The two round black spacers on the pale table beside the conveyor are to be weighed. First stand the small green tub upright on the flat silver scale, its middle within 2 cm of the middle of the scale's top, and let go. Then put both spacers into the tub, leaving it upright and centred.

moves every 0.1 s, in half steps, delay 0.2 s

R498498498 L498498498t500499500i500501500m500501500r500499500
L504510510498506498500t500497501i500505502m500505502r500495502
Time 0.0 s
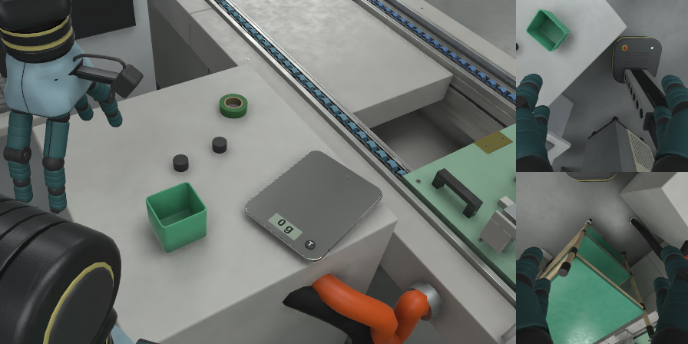C546 R476601279500600500525500597112t519434631i519566631m481566631r481434631e441563213 L456596349500600500474500403112t519566631i519434631m481434631r481566631e410564405

L514526526497514494500t500492503i500513504m500513504r500487504
R496500499 L526546544494524491500t500496501i500506502m500506502r500494502
L536560561491534485500t500493502i500511503m500511503r500489503
L542572570489538484500t500490502i500516503m500516503r500484503
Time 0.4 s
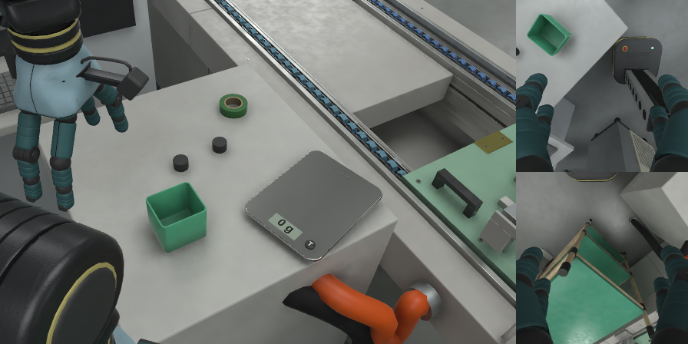C546 R477601279500600500525500597112t519434631i519566631m481566631r481434631e441563213 L458599351501600499470499405105t519561633i519440633m481440633r481560633e407564405

L545578574489542482500t500504498i500493497m500493497r500507497
L545582574489542482500
L544586572489542482500t500509497
L542590570491542481500
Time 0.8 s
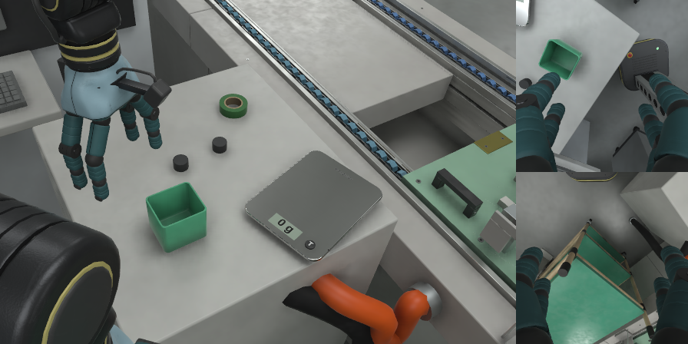C546 R476601279500600500525500597112t519434631i519566631m481566631r481434631e441563213 L465611362508599491450496414095t519558633i519447635m481447635r481553635e395564404

L539592566491542481500
L536596561491542481500
L531602556491542481500
L523600543491538483500
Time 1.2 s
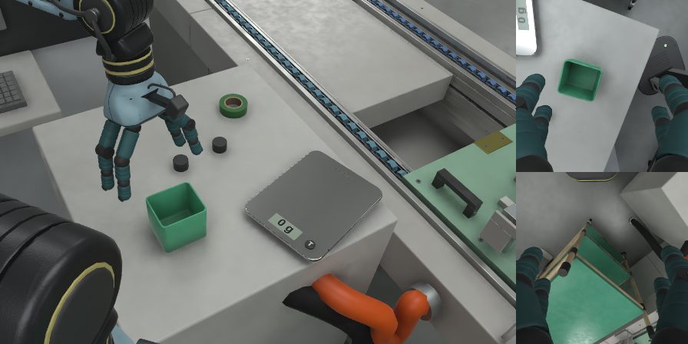C546 R476601279500600500525500597112t519434631i519566631m481566631r481434631e441563213 L473626374514597481430496429111t519564631i519436631m481436631r481564631e391566404

L515590530493532485500
L507564517496524488500
L501536506
hold
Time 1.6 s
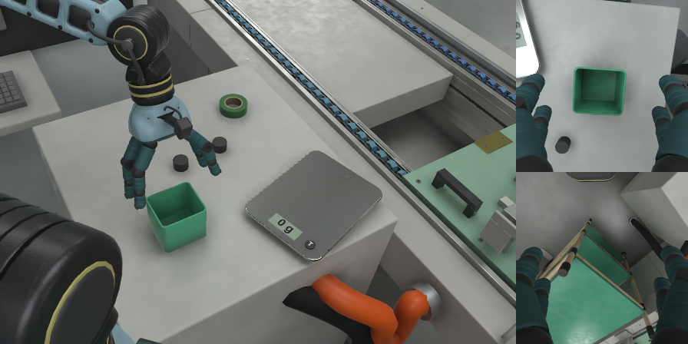C546 R476601279500600500525500597112t519434631i519566631m481566631r481434631e441563213 L477641380517595473417498444111t519564631i519436631m481436631r481564631e394569405

hold
hold
hold
hold
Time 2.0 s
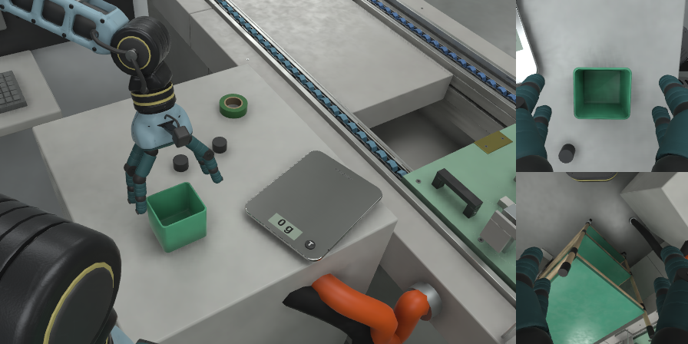C546 R476601279500600500525500597112t519434631i519566631m481566631r481434631e441563213 L477646381518594471414500449111t519564631i519436631m481436631r481564631e395570406

hold
hold
L495496497
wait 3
L498502500t500499500i500501500m500501500r500499500
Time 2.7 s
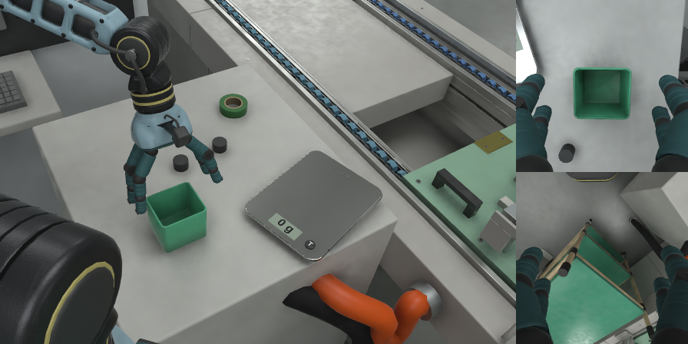C546 R476601279500600500525500597112t519434631i519566631m481566631r481434631e441563213 L477645381518594471414500449111t519564631i519436631m481436631r481564631e395570406

L496518501t500495500i500505500m500505500r500495500
L494538503498500500500
L494562503t500495500i500505500m500505500r500495500
L494576501t500496500i500505500m500505500r500495500e525518506
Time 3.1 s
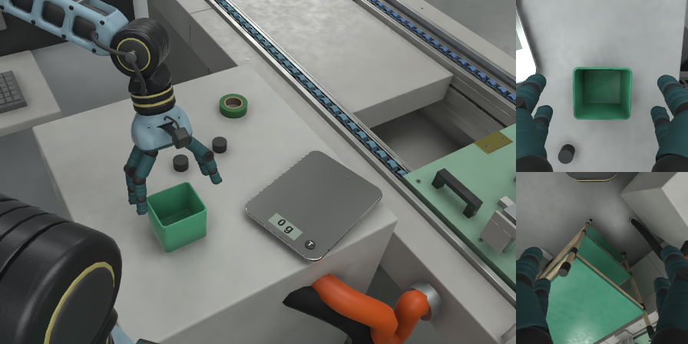C546 R476601279500600500525500597112t519434631i519566631m481566631r481434631e441563213 L477647381518594471414500449106t519561631i519439631m481439631r481561631e395570406

L494572501i500504501m500504501r500495501
L496558499t500489501i500517502m500517502r500483502
L496536499t500491500i500509500m500509500r500491500
L498518498t500489500i500509499m500509499r500491499
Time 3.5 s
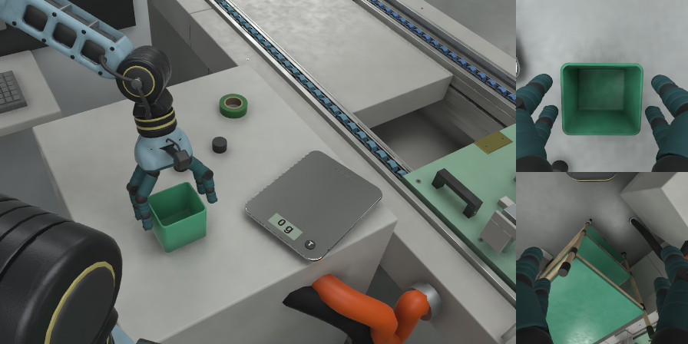C546 R476601279500600500525500597112t519434631i519566631m481566631r481434631e441563213 L477659381517594470414499449095t519556631i519444632m481444632r481556632e399572407

L498506498t500492499i500506498m500506498r500494498
Lt500493500i500512500m500512500r500488500
Lt500482500i500530498m500530498r500471498
Lt500473497i500544492m500544492r500457492
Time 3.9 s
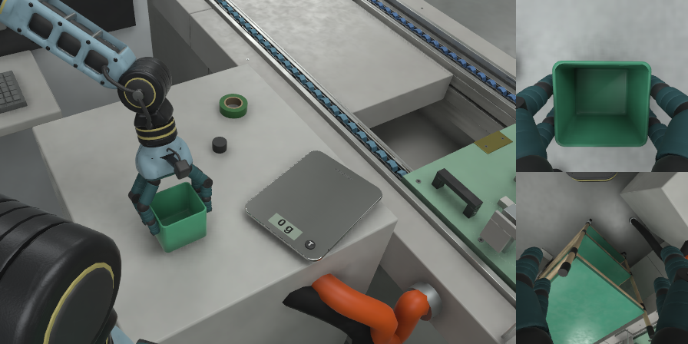C546 R476601279500600500525500597112t519434631i519566631m481566631r481434631e441563213 L477662381517594470414500449076t519546631i519453631m481453631r481546631e401573407

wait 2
L498482498t500477498i500537494m500537494r500463494
L504466501500498500500t500480499i500533496m500533496r500467496
L532446507500490500500t500482499i500530497m500530497r500470497
L563440514500482500500t500483499i500528497m500528497r500472497
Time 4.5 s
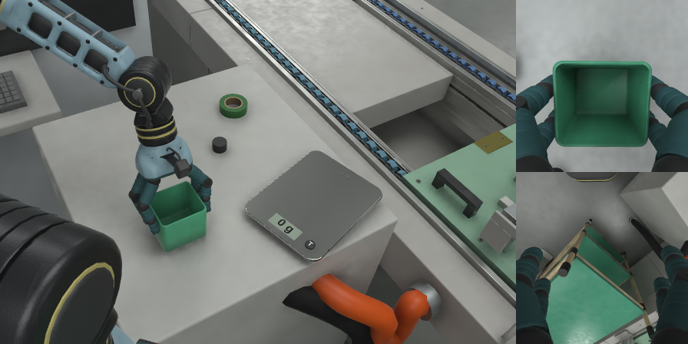C546 R476601279500600500525500597112t519434631i519566631m481566631r481434631e441563213 L477661382518594470414500449074t519545631i519455632m481455632r481545632e401573407

L595452521500476500500t500484500i500527498m500527498r500474498
L616470527500472500500t500485500i500526498m500526498r500475498
L627486530500470500500i500525498m500525498r500476498
L631494531502470498500t500486499i500524498
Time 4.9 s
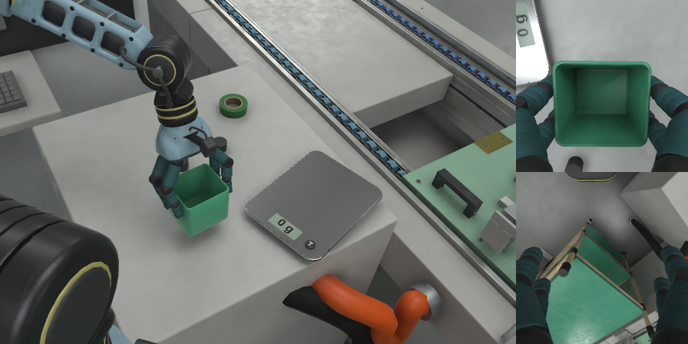C546 R476601279500600500525500597112t519434631i519566631m481566631r481434631e441563213 L488653385520594472420499440074t519545631i519455632m481455632r481545632e404573407

L631498531502470498500t500486500m500524499
L631498531502470498500r500477499
L631500531502470498500i500523499
L629502529502470498500m500523499
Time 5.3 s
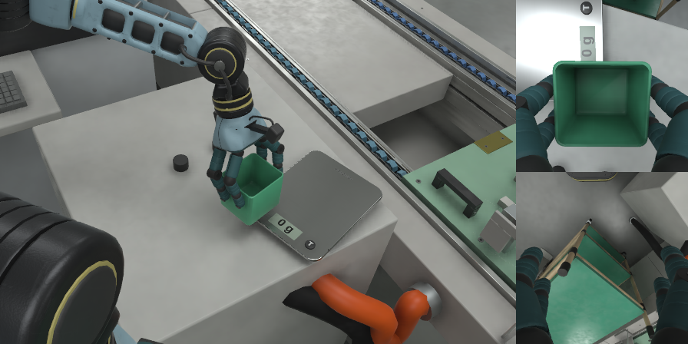C546 R477601279500600500525500597112t519434631i519566631m481566631r481434631e441563213 L510652390524594475431499428074t519545631i519455632m481455632r481545632e420579406

L616514525504472497500
L599522522504476497500
L565528514504484497500
L532526507
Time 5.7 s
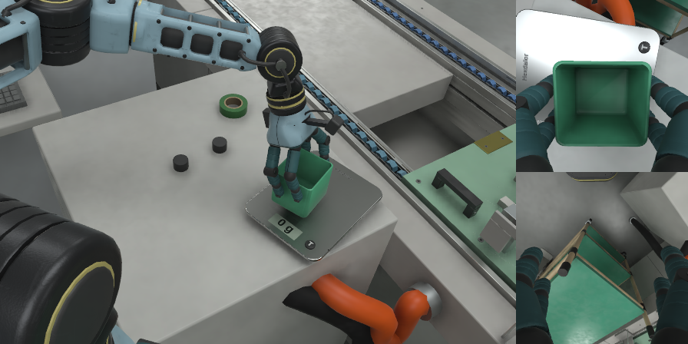C546 R476601279500600500525500597112t519434631i519566631m481566631r481434631e441563213 L529653395527594479442498419074t519545631i519455632m481455632r481545632e439587399

L509518503
hold
hold
hold
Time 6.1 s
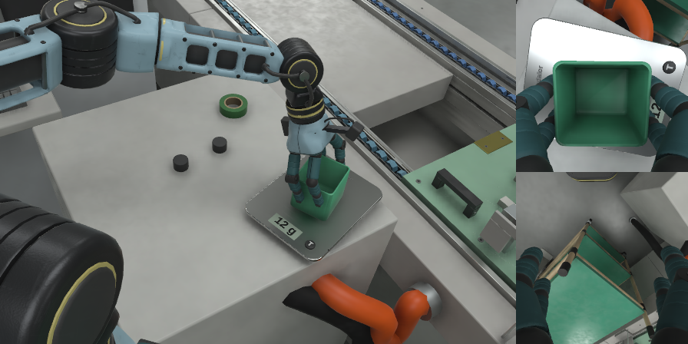C546 R476601279500600500525500597112t519434631i519566631m481566631r481434631e441563213 L538658397529594481447499415074t519545631i519455632m481455632r481545632e448591392

hold
L498502498t500493500i500512500m500512500r500489500
L498504498t500499500i500499500m500499500r500499500
Lt500502500i500498500m500498500r500502500
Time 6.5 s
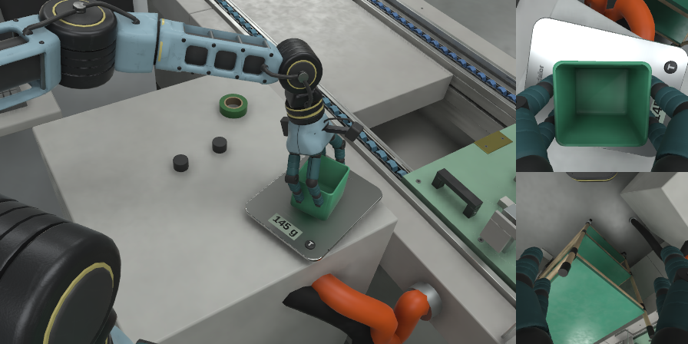C546 R476601279500600500525500597112t519434631i519566631m481566631r481434631e441563213 L538658397529594482448500415074t519545631i519455632m481455632r481545632e448591392

L498500498t500504500i500496500m500496500r500504500
L498486498t500512500i500490500m500489500r500511500
L496464499t500517499i500483499m500483499r500518499
L484432503500498498500i500486499m500487499r500514499
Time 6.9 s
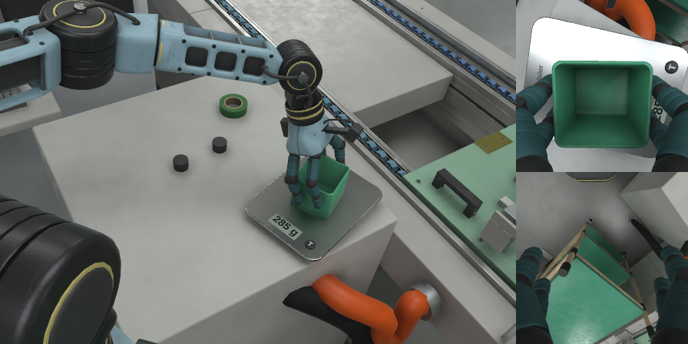C546 R476601279500600500525500597112t519434631i519566631m481566631r481434631e441563213 L538658397529594482448500415079t519548631i519452632m481452632r481548632e448591392

L469414507497498496500t500498500i500505499m500505499r500495499
L434428519497496492500t500487500
L402460530494494491500i500511500m500511500
L379492540494492491500t500489500i500511500m500510500r500490500
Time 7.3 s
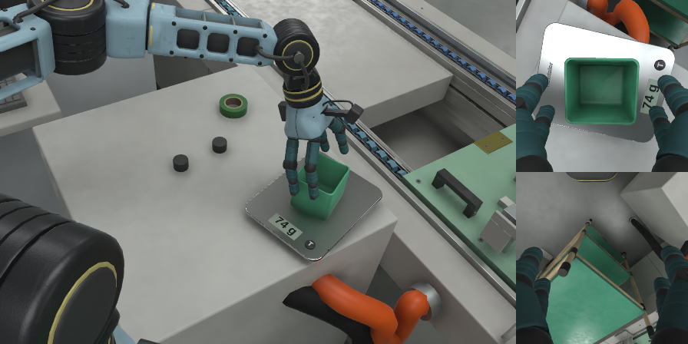C546 R476601279500600500525500597112t519434631i519566631m481566631r481434631e441563213 L536648398531593482449500414101t519560631i519442632m481442632r481558632e444588395

L369512542492492491500t500488500i500511500m500511500r500489500e372460546
L367520542492492491500t500488500i500511500m500511500r500488500e376466533
L367526540492492491500t500488500i500511500m500510500r500489500e382468520
L369528540492492491500t500495500i500510500m500511500r500489500e384470509
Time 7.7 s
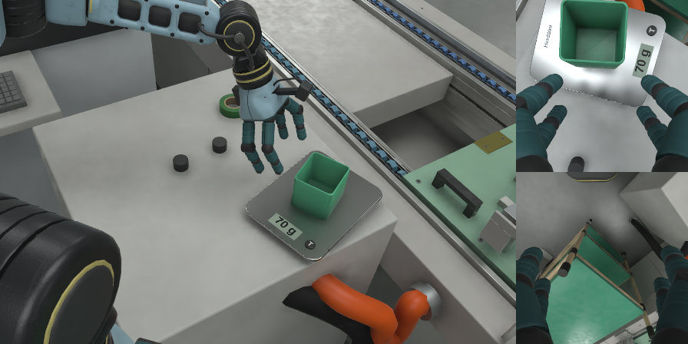C546 R476601279500600500525500597112t519434631i519566631m481566631r481434631e441563213 L520646404536591482452501412076t519546631i519454631m481453632r481547631e424581405

L367530542492492491500t500495500i500504500m500504500r500495500e389474500
L369532544492492489500t500496500i500505500m500504500r500495500e393482493
L373536541492492491500t500497499i500504499m500503499r500497499e401494488
L394538534494494491500t500492499i500513498m500512498r500488498
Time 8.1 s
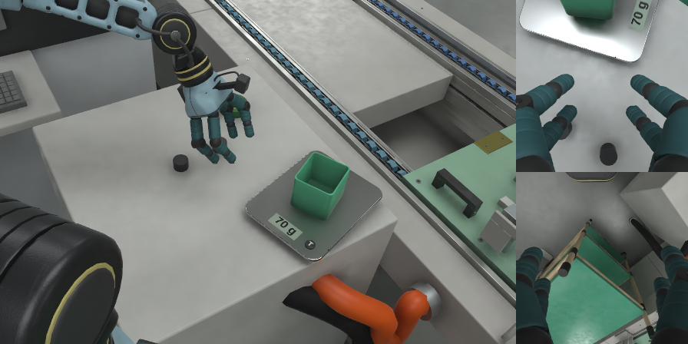C546 R476601279500600500525500597112t519434631i519566631m481566631r481434631e441563213 L499650411543588480456501410055t519535631i519465631m481465632r481535631e404575407

L419538526495494495500t500497499i500504499m500505499r500495499
L450528514497496496500t500501500i500499500m500500501r500501500
Lm500496501
Lt500503501
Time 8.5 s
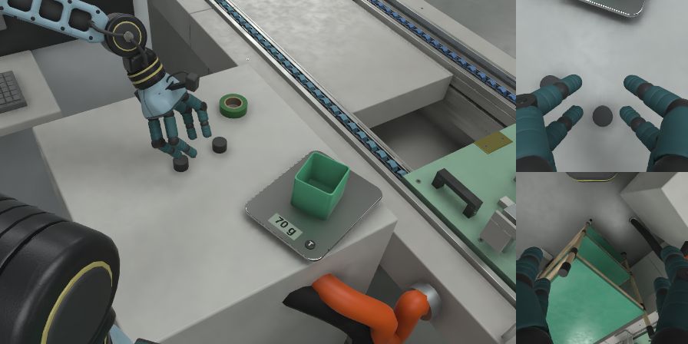C546 R476601279500600500525500597112t519434631i519566631m481566631r481434631e441563213 L479657417549585479460500408040t519529630i519473630m481472630r481527630e389575405

hold
hold
L498518498t500496500i500503500m500503500r500497500
L498538498t500493499i500510499m500511498r500490499
L498552498t500497500i500503500m500503500r500497500
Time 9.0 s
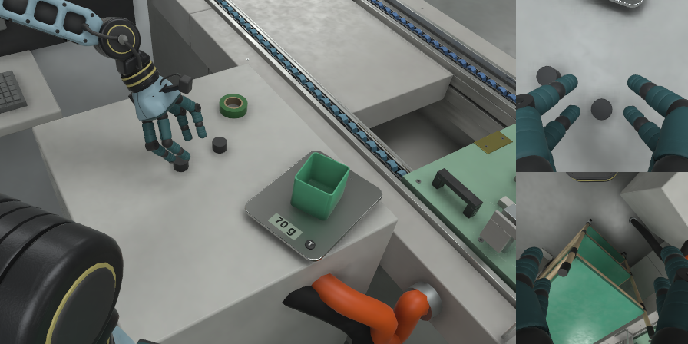C546 R476601279500600500525500597112t519434631i519566631m481566631r481434631e441563213 L478659418549585479461500408048t519532631i519469631m481468631r481532631e387576405

L498550500t500492498i500512498m500513497r500488498
L498536498t500496501i500503501m500503501r500497501
L496520499i500504501m500504501r500497501
Lt500497501i500503501m500498501r500502501
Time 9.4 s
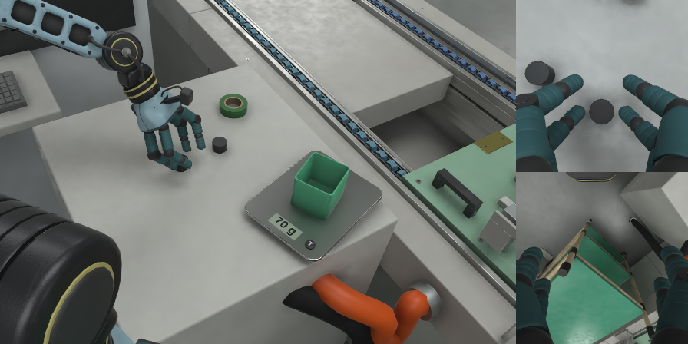C546 R476601279500600500525500597112t519434631i519566631m481566631r481434631e441563213 L478666418549585479461500408036t519527631i519475630m481475631r481526630e390578406

Lt500497499i500503499m500504499r500496499
Lt500486495i500519493m500520493r500480493
Lt500479491i500531485m500533485r500467485
Lt500480491i500530484m500534483r500466483
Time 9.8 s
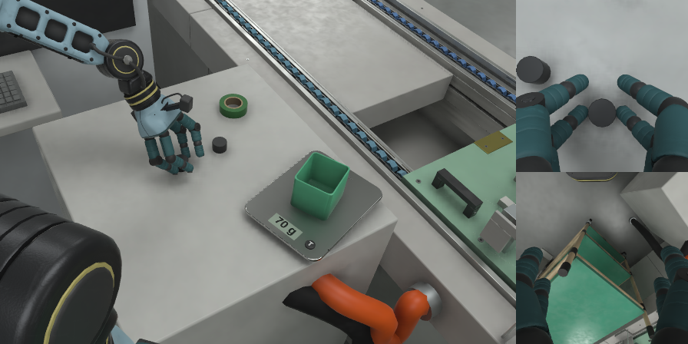C546 R476601279500600500525500597112t519434631i519566631m481566631r481434631e441563213 L477669418549585479461500408026t519522631i519480631m481478631r481523631e391579406

Lt500492497i500514493m500529487r500471487
L500486498t500505505i500492507m500498501r500502501
L500468498500498500500t500506505i500491507
L517446491500494500500t500504504i500493506
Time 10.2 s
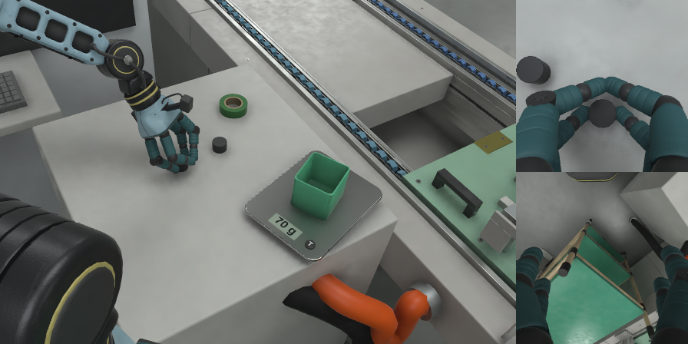C546 R476601279500600500525500597112t519434631i519566631m481566631r481434631e441563213 L477669418549585479461500408000t519508626i519498624m481481630r481520630e391579406

L544428483500486500500t500499502i500499503
L574422471500480500500t500497501i500502501
L599428463500476500500t500495500i500505500e558472507
L614438457500474500500t500494500i500505500
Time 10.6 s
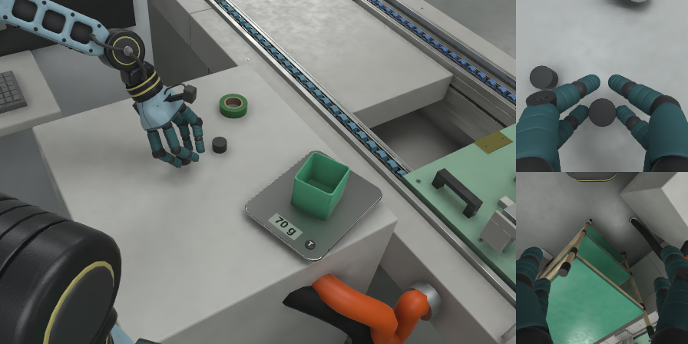C546 R476601279500600500525500597112t519434631i519566631m481566631r481434631e441563213 L480662417549585481464500407007t519513631i519490631m481478632r481523631e391576406

L622448455500472498500t500494500
L626454455500472498500t500498499i500503499m500505499r500495499
L626458455500472498500t500498498i500504497m500507498r500493498
L626460455500472498500i500505497r500494498
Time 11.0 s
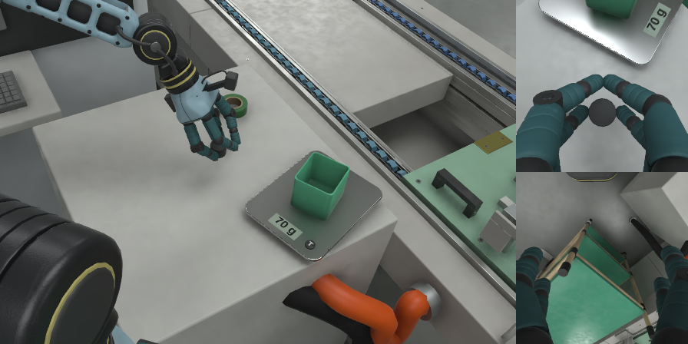C546 R476601279500600500525500597112t519434631i519566631m481566631r481434631e441563213 L498651412551585488478500403000t519508632i519494632m481478632r481523631e402571407

L626460455502470498500t500496498i500506497m500508498r500492498
L628464454502470498500i500506498
L630470454502470498500
L615492461502474498500t500496499
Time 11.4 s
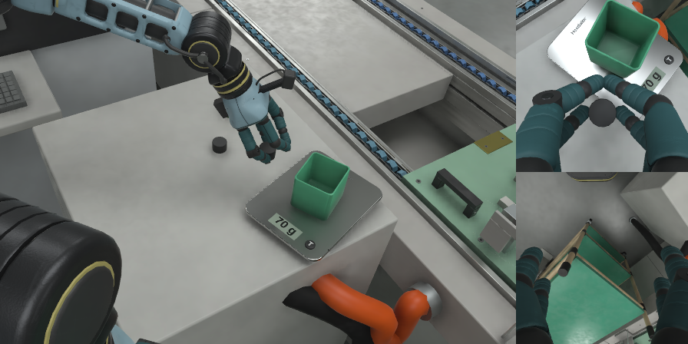C546 R476601279500600500525500597112t519434631i519566631m481566631r481434631e441563213 L520645405552585496493499400000t519508631i519495631m481480631r481522631e418576406

L586522470502478498500
L551546479502486498500
L524554488
L505544495t500497498i500505497
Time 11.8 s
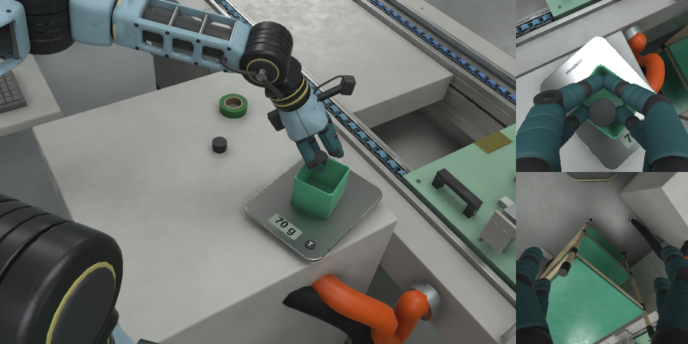C546 R477601279500600500525500597112t519434631i519566631m481566631r481434631e441563213 L538642399552585503507499400000t519507631i519495631m481480631r481521631e435586401

L498526498
hold
Lt500497499i500504498
hold
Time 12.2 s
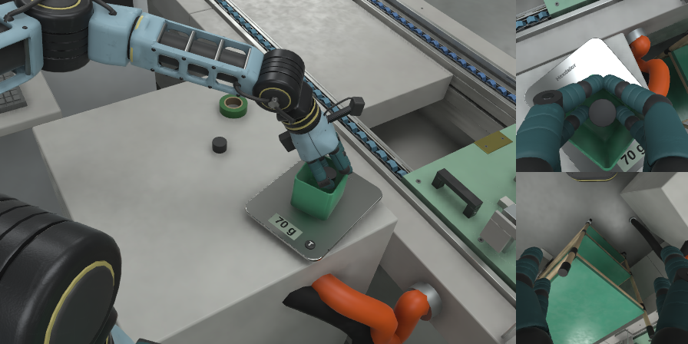C546 R476601279500600500525500597112t519434631i519566631m481566631r481434631e441563213 L544650397552585506511500401000t519507631i519495631m481480631r481521631e439589398

hold
hold
Lt500498499
hold
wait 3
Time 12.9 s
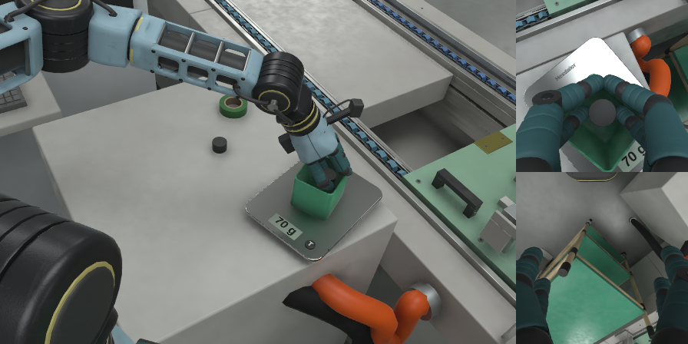C546 R476601279500600500525500597112t519434631i519566631m481566631r481434631e441563213 L544651397553585506511500401000t519508631i519495631m481480631r481521631e439589398

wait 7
Lt500498499i500503498
L498498498t500500499i500501499m500506499r500494499
L498500498t500508500i500491500m500502499r500498499
L498502498t500517501i500481501m500496500r500503500
Lt500518501i500479501m500495500r500504500
Lm500495500r500504500
L496498499i500488501r500504500
L496492499t500501500i500489501r500505500
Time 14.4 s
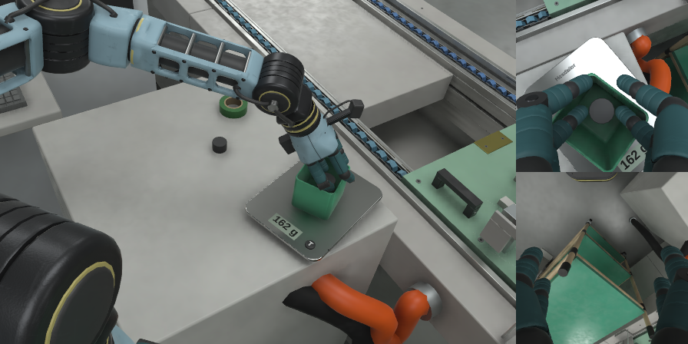C546 R476601279500600500525500597112t519434631i519566631m481566631r481434631e441563213 L544652397553585506511500401026t519524631i519482630m481476631r481523631e439589398

L498476498i500496501
L490452504i500500499r500502500
L478428512t500499500i500503500r500499500
L456430528t500505500i500496500m500494500r500505500
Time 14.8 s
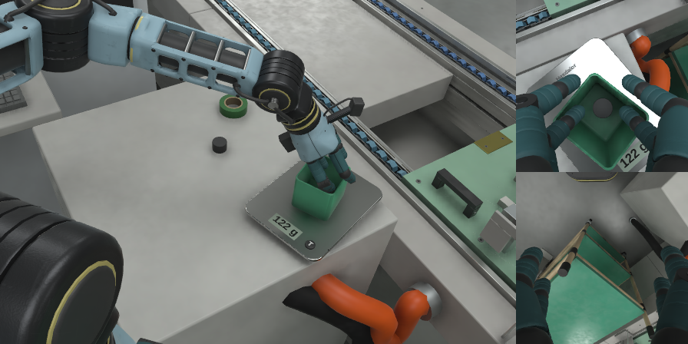C546 R476601279500600500525500597112t519434631i519566631m481566631r481434631e441563213 L544650397553585506511500401039t519527631i519471631m481474631r481527631e439589398

L431456548
L411490565
L401516573i500498500r500502500
L399528575e420458521
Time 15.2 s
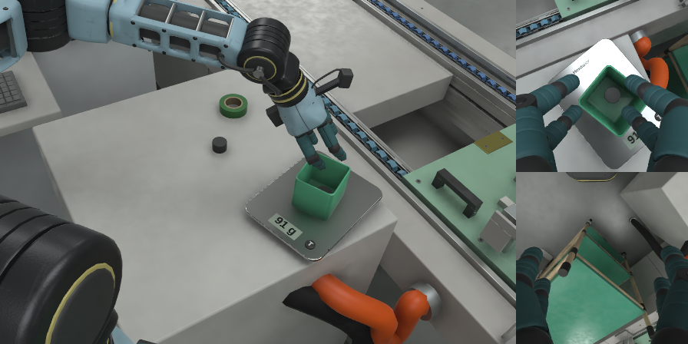C546 R476601279500600500525500597112t519434631i519566631m481566631r481434631e441563213 L536641403553585506512500401045t519531631i519469631m481470631r481531631e432584402

L397534574e428468516
L399536574e431468509
L397538574e438472506
L399540574e446476503
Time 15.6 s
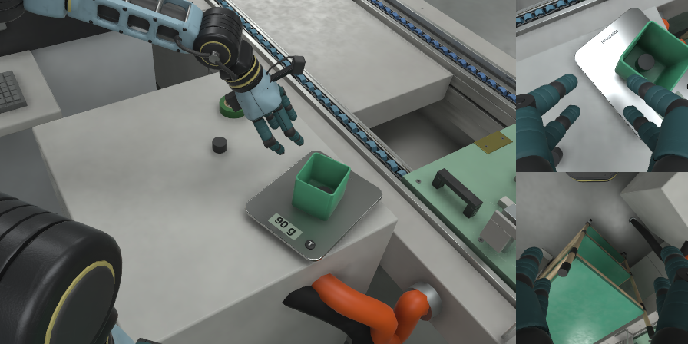C546 R476601279500600500525500597112t519434631i519566631m481566631r481434631e441563213 L522644414553584506511500401047t519531631i519468631m481468631r481532631e419576406

L400542571e452486502
L411546563
L429544550
L453536534
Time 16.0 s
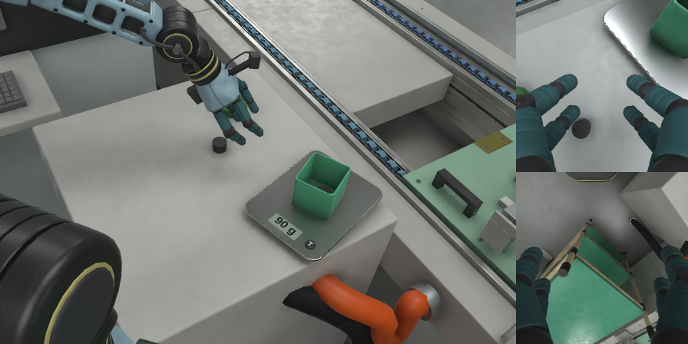C546 R476601279500600500525500597112t519434631i519566631m481566631r481434631e441563213 L504652427553585506511500401047t519531631i519468631m481468631r481532631e408572407

hold
L489508506
hold
hold
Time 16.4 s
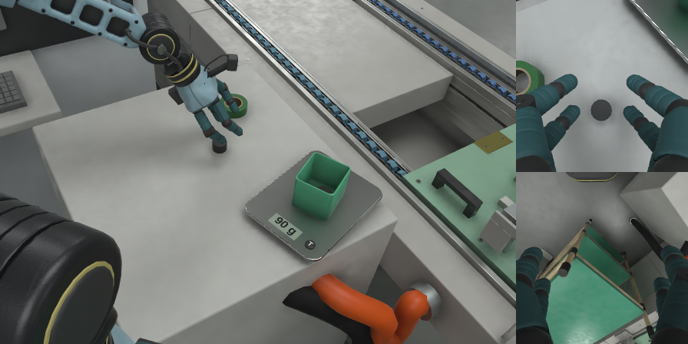C546 R476601279500600500525500597112t519434631i519566631m481566631r481434631e441563213 L496658433553585506511500401047t519531631i519468631m481468631r481532631e405572407

hold
L496518499t500497499i500504499m500505499r500496499
L497540496t500490498i500514497m500515497r500486497
L497552496t500496499i500506499m500506499r500494499
L498550498t500490498i500515497m500515497r500485497
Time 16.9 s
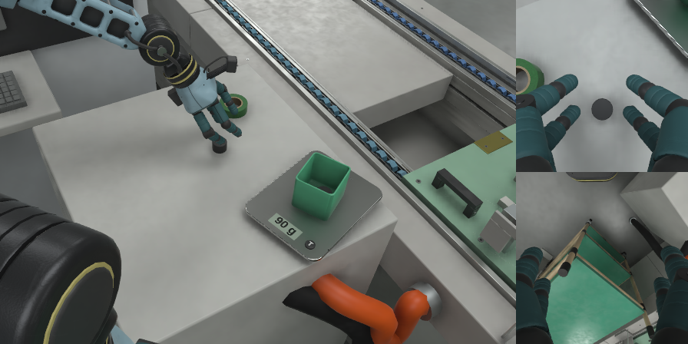C546 R476601279500600500525500597112t519434631i519566631m481566631r481434631e441563213 L496660433553585506511500401044t519530631i519470631m481470631r481530631e405573407

L496536499t500497501i500502501m500502501r500498501
L498520498i500502501m500502501
Lt500498502i500500502m500497502r500504502
Lt500495499i500508498m500509498r500491498
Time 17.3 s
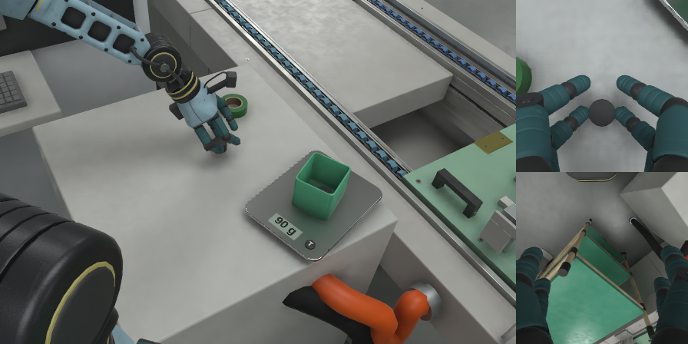C546 R476601279500600500525500597112t519434631i519566631m481566631r481434631e441563213 L496668433553585506511500401024t519521630i519481630m481479630r481522630e408575407

Lt500485494i500523491m500524490r500476491
Lt500478489i500533482m500536481r500464482
Lt500486494i500522489m500529486r500471487
Lt500510505i500484507m500500501r500499501
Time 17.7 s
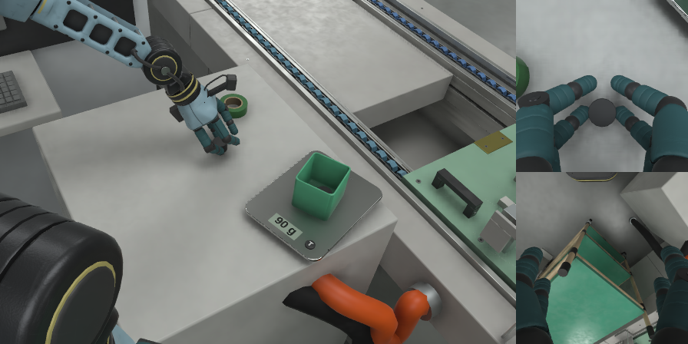C546 R476601279500600500525500597112t519434631i519566631m481566631r481434631e441563213 L496669433553585506511500401004t519512628i519492627m481480630r481521630e409576407

Lt500511505i500482507r500499501
L498494498t500504504i500493506m500499501r500501501
L498482498i500499503
L499466496i500503501
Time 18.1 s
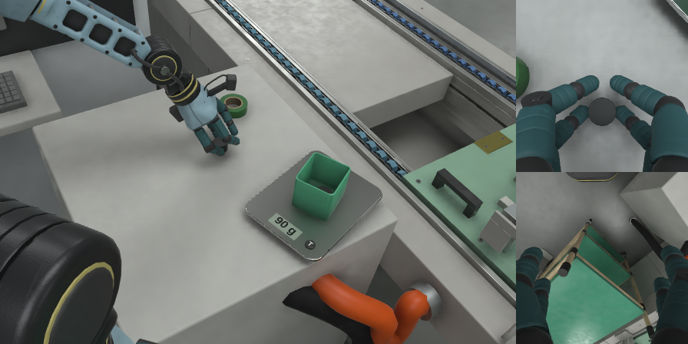C546 R476601279500600500525500597112t519434631i519566631m481566631r481434631e441563213 L496669433553585506511500401015t519517630i519486630m481479631r481522631e409576407

L512440486t500495500i500504500
L528420473t500495500i500505500
L553416455t500495500i500505500
L571422442t500495500i500505500e522498498
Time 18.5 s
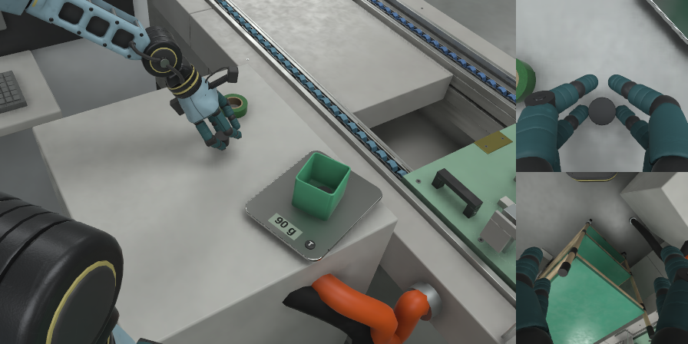C546 R476601279500600500525500597112t519434631i519566631m481566631r481434631e441563213 L497664433553585506512500401009t519513631i519488631m481478632r481522632e408574407

L588436431t500495500i500504500
L595446425t500499500i500501500m500503499r500497499
L597454423t500497498i500507497m500509497r500491497
L596458421t500497498i500508496m500510497r500490497
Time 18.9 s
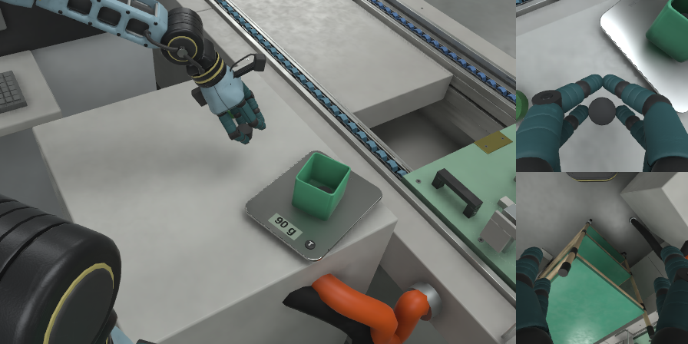C546 R476601279500600500525500597112t519434631i519566631m481566631r481434631e441563213 L507651424552585506511500401000t519508631i519493631m481478632r481522632e410572407

L598460421t500492495i500514492m500516494r500484494
L598464421t500497499i500505497m500507498r500493498
L600474421t500499500i500503499m500505499r500494499
L595486424t500499500i500502499
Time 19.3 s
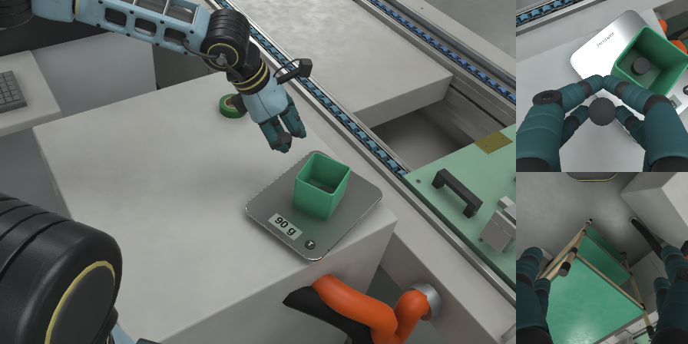C546 R476601279500600500525500597112t519434631i519566631m481566631r481434631e441563213 L526644410552585506511500401000t519507630i519495630m481480631r481521631e421578406

L575514439t500499499
L548538458
L522552476m500506498
L506550489
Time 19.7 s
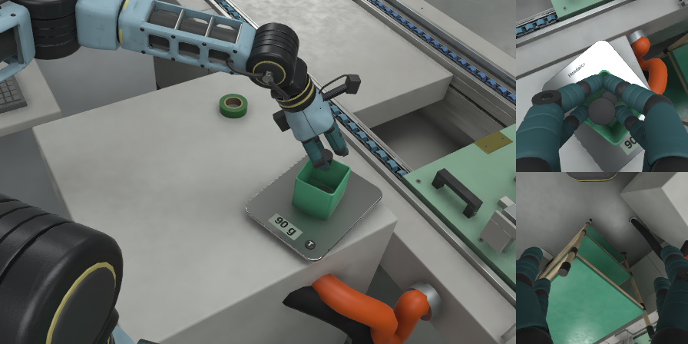C546 R477601279500600500525500597112t519434631i519566631m481566631r481434631e441563213 L541642400552585506511500401000t519508631i519494631m481479631r481521631e435586401

L497534496
Lt500498499i500503498
Lr500494498
hold
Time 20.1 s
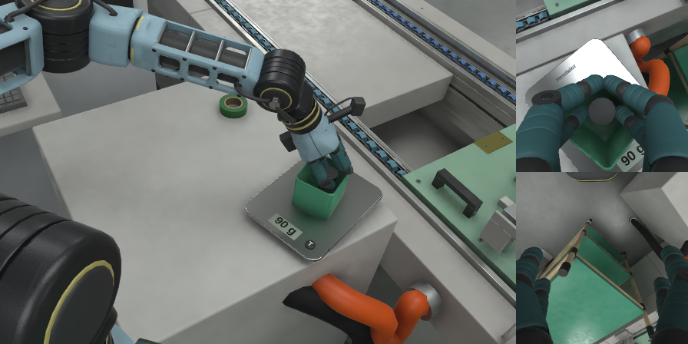C546 R476601279500600500525500597112t519434631i519566631m481566631r481434631e441563213 L544651397552585506511500401000t519508630i519495630m481479631r481521631e439589398

hold
Lt500498500
hold
hold
hold
Li500504499
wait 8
L496498499i500503498
L496500499t500504500i500497500m500503499r500497499
Lt500513501i500487501m500498500r500502500
Lt500517501i500481501m500495500r500505500
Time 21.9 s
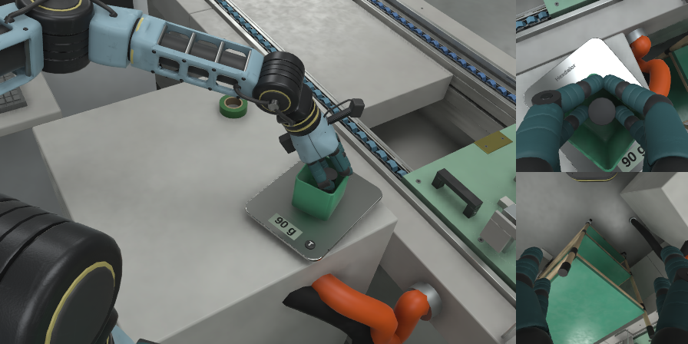C546 R476601279500600500525500597112t519434631i519566631m481566631r481434631e441563213 L544651397553585506511500401000t519508631i519494630m481479631r481521631e439589398

Lt500514500i500483501
Li500489500
L496486499i500491500r500503500
L496472499
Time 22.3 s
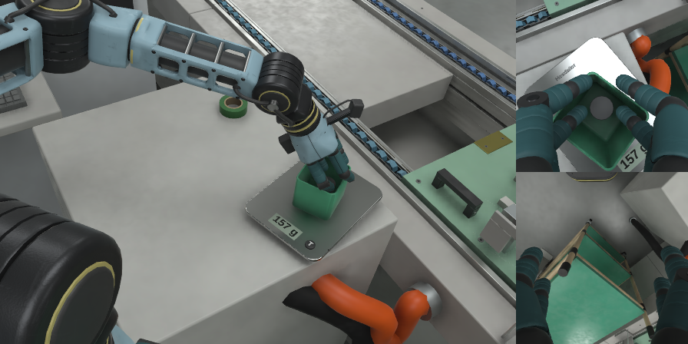C546 R476601279500600500525500597112t519434631i519566631m481566631r481434631e441563213 L544651397553585506511500401025t519523632i519482631m481476631r481524631e439589398

L493444497i500498500
L489420494t500506500i500494500m500494500r500506500
L473406486500502500500t500518500i500483500m500482500r500517500
L454404479t500529500i500472500m500471500r500528500
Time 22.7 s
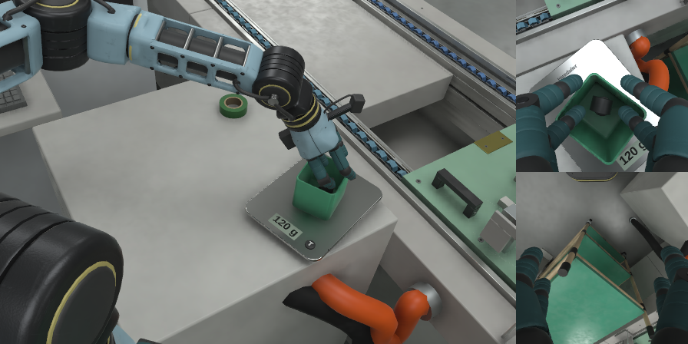C546 R476601279500600500525500597112t519434631i519566631m481566631r481434631e441563213 L543648397553585506511500401036t519525631i519473631m481474631r481526631e438588399

L437408474t500527500i500473500m500473500r500527500
L426418470
L430434471
L443450475
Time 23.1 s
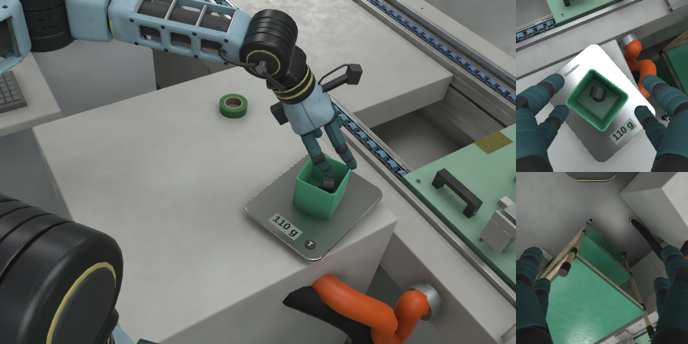C546 R476601279500600500525500597112t519434631i519566631m481566631r481434631e441563213 L539634395553585506511500401076t519547632i519455632m481455632r481544632e432583402

L465470484
hold
L493494495
hold
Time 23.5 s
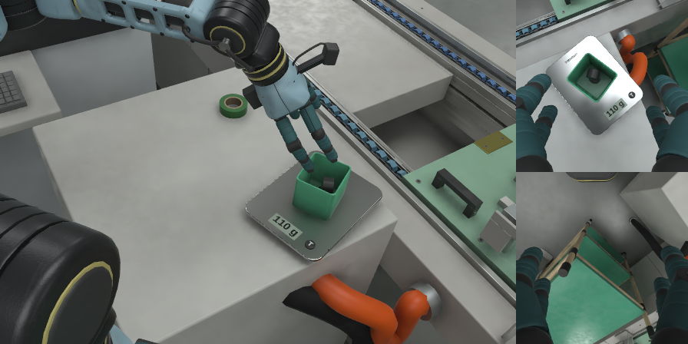C546 R476601279500600500525500597112t519434631i519566631m481566631r481434631e441563213 L529624391553584506511500401100t519558631i519442631m481443631r481557631e424578405

hold
hold
hold
hold
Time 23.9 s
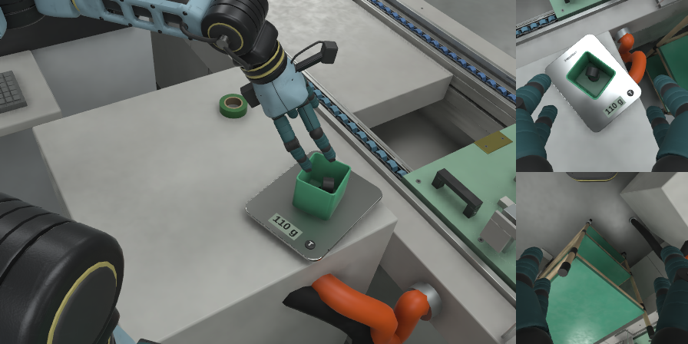C546 R476601279500600500525500597112t519434631i519566631m481566631r481434631e441563213 L528623390553585506511500401100t519558631i519442631m481443631r481558631e424578405

hold
hold
hold
hold
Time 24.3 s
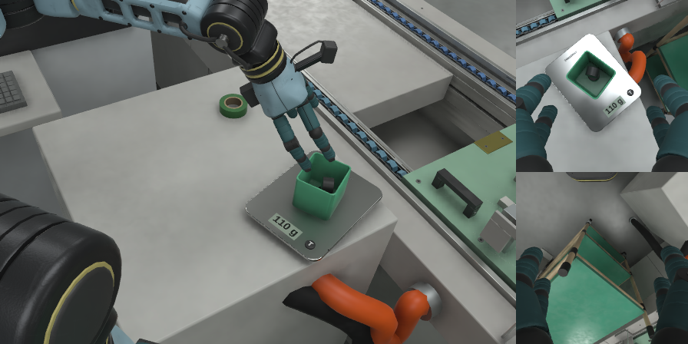C546 R476601279500600500525500597112t519434631i519566631m481566631r481434631e441563213 L527623390553585506511500401100t519558631i519442631m481443631r481558631e424578405

hold
hold
hold
hold
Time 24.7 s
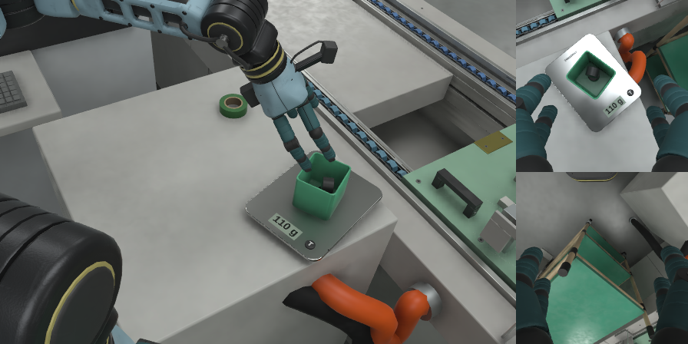C546 R476601279500600500525500597112t519434631i519566631m481566631r481434631e441563213 L527623390553585506511500401100t519558631i519442631m481443631r481558631e424578405

done
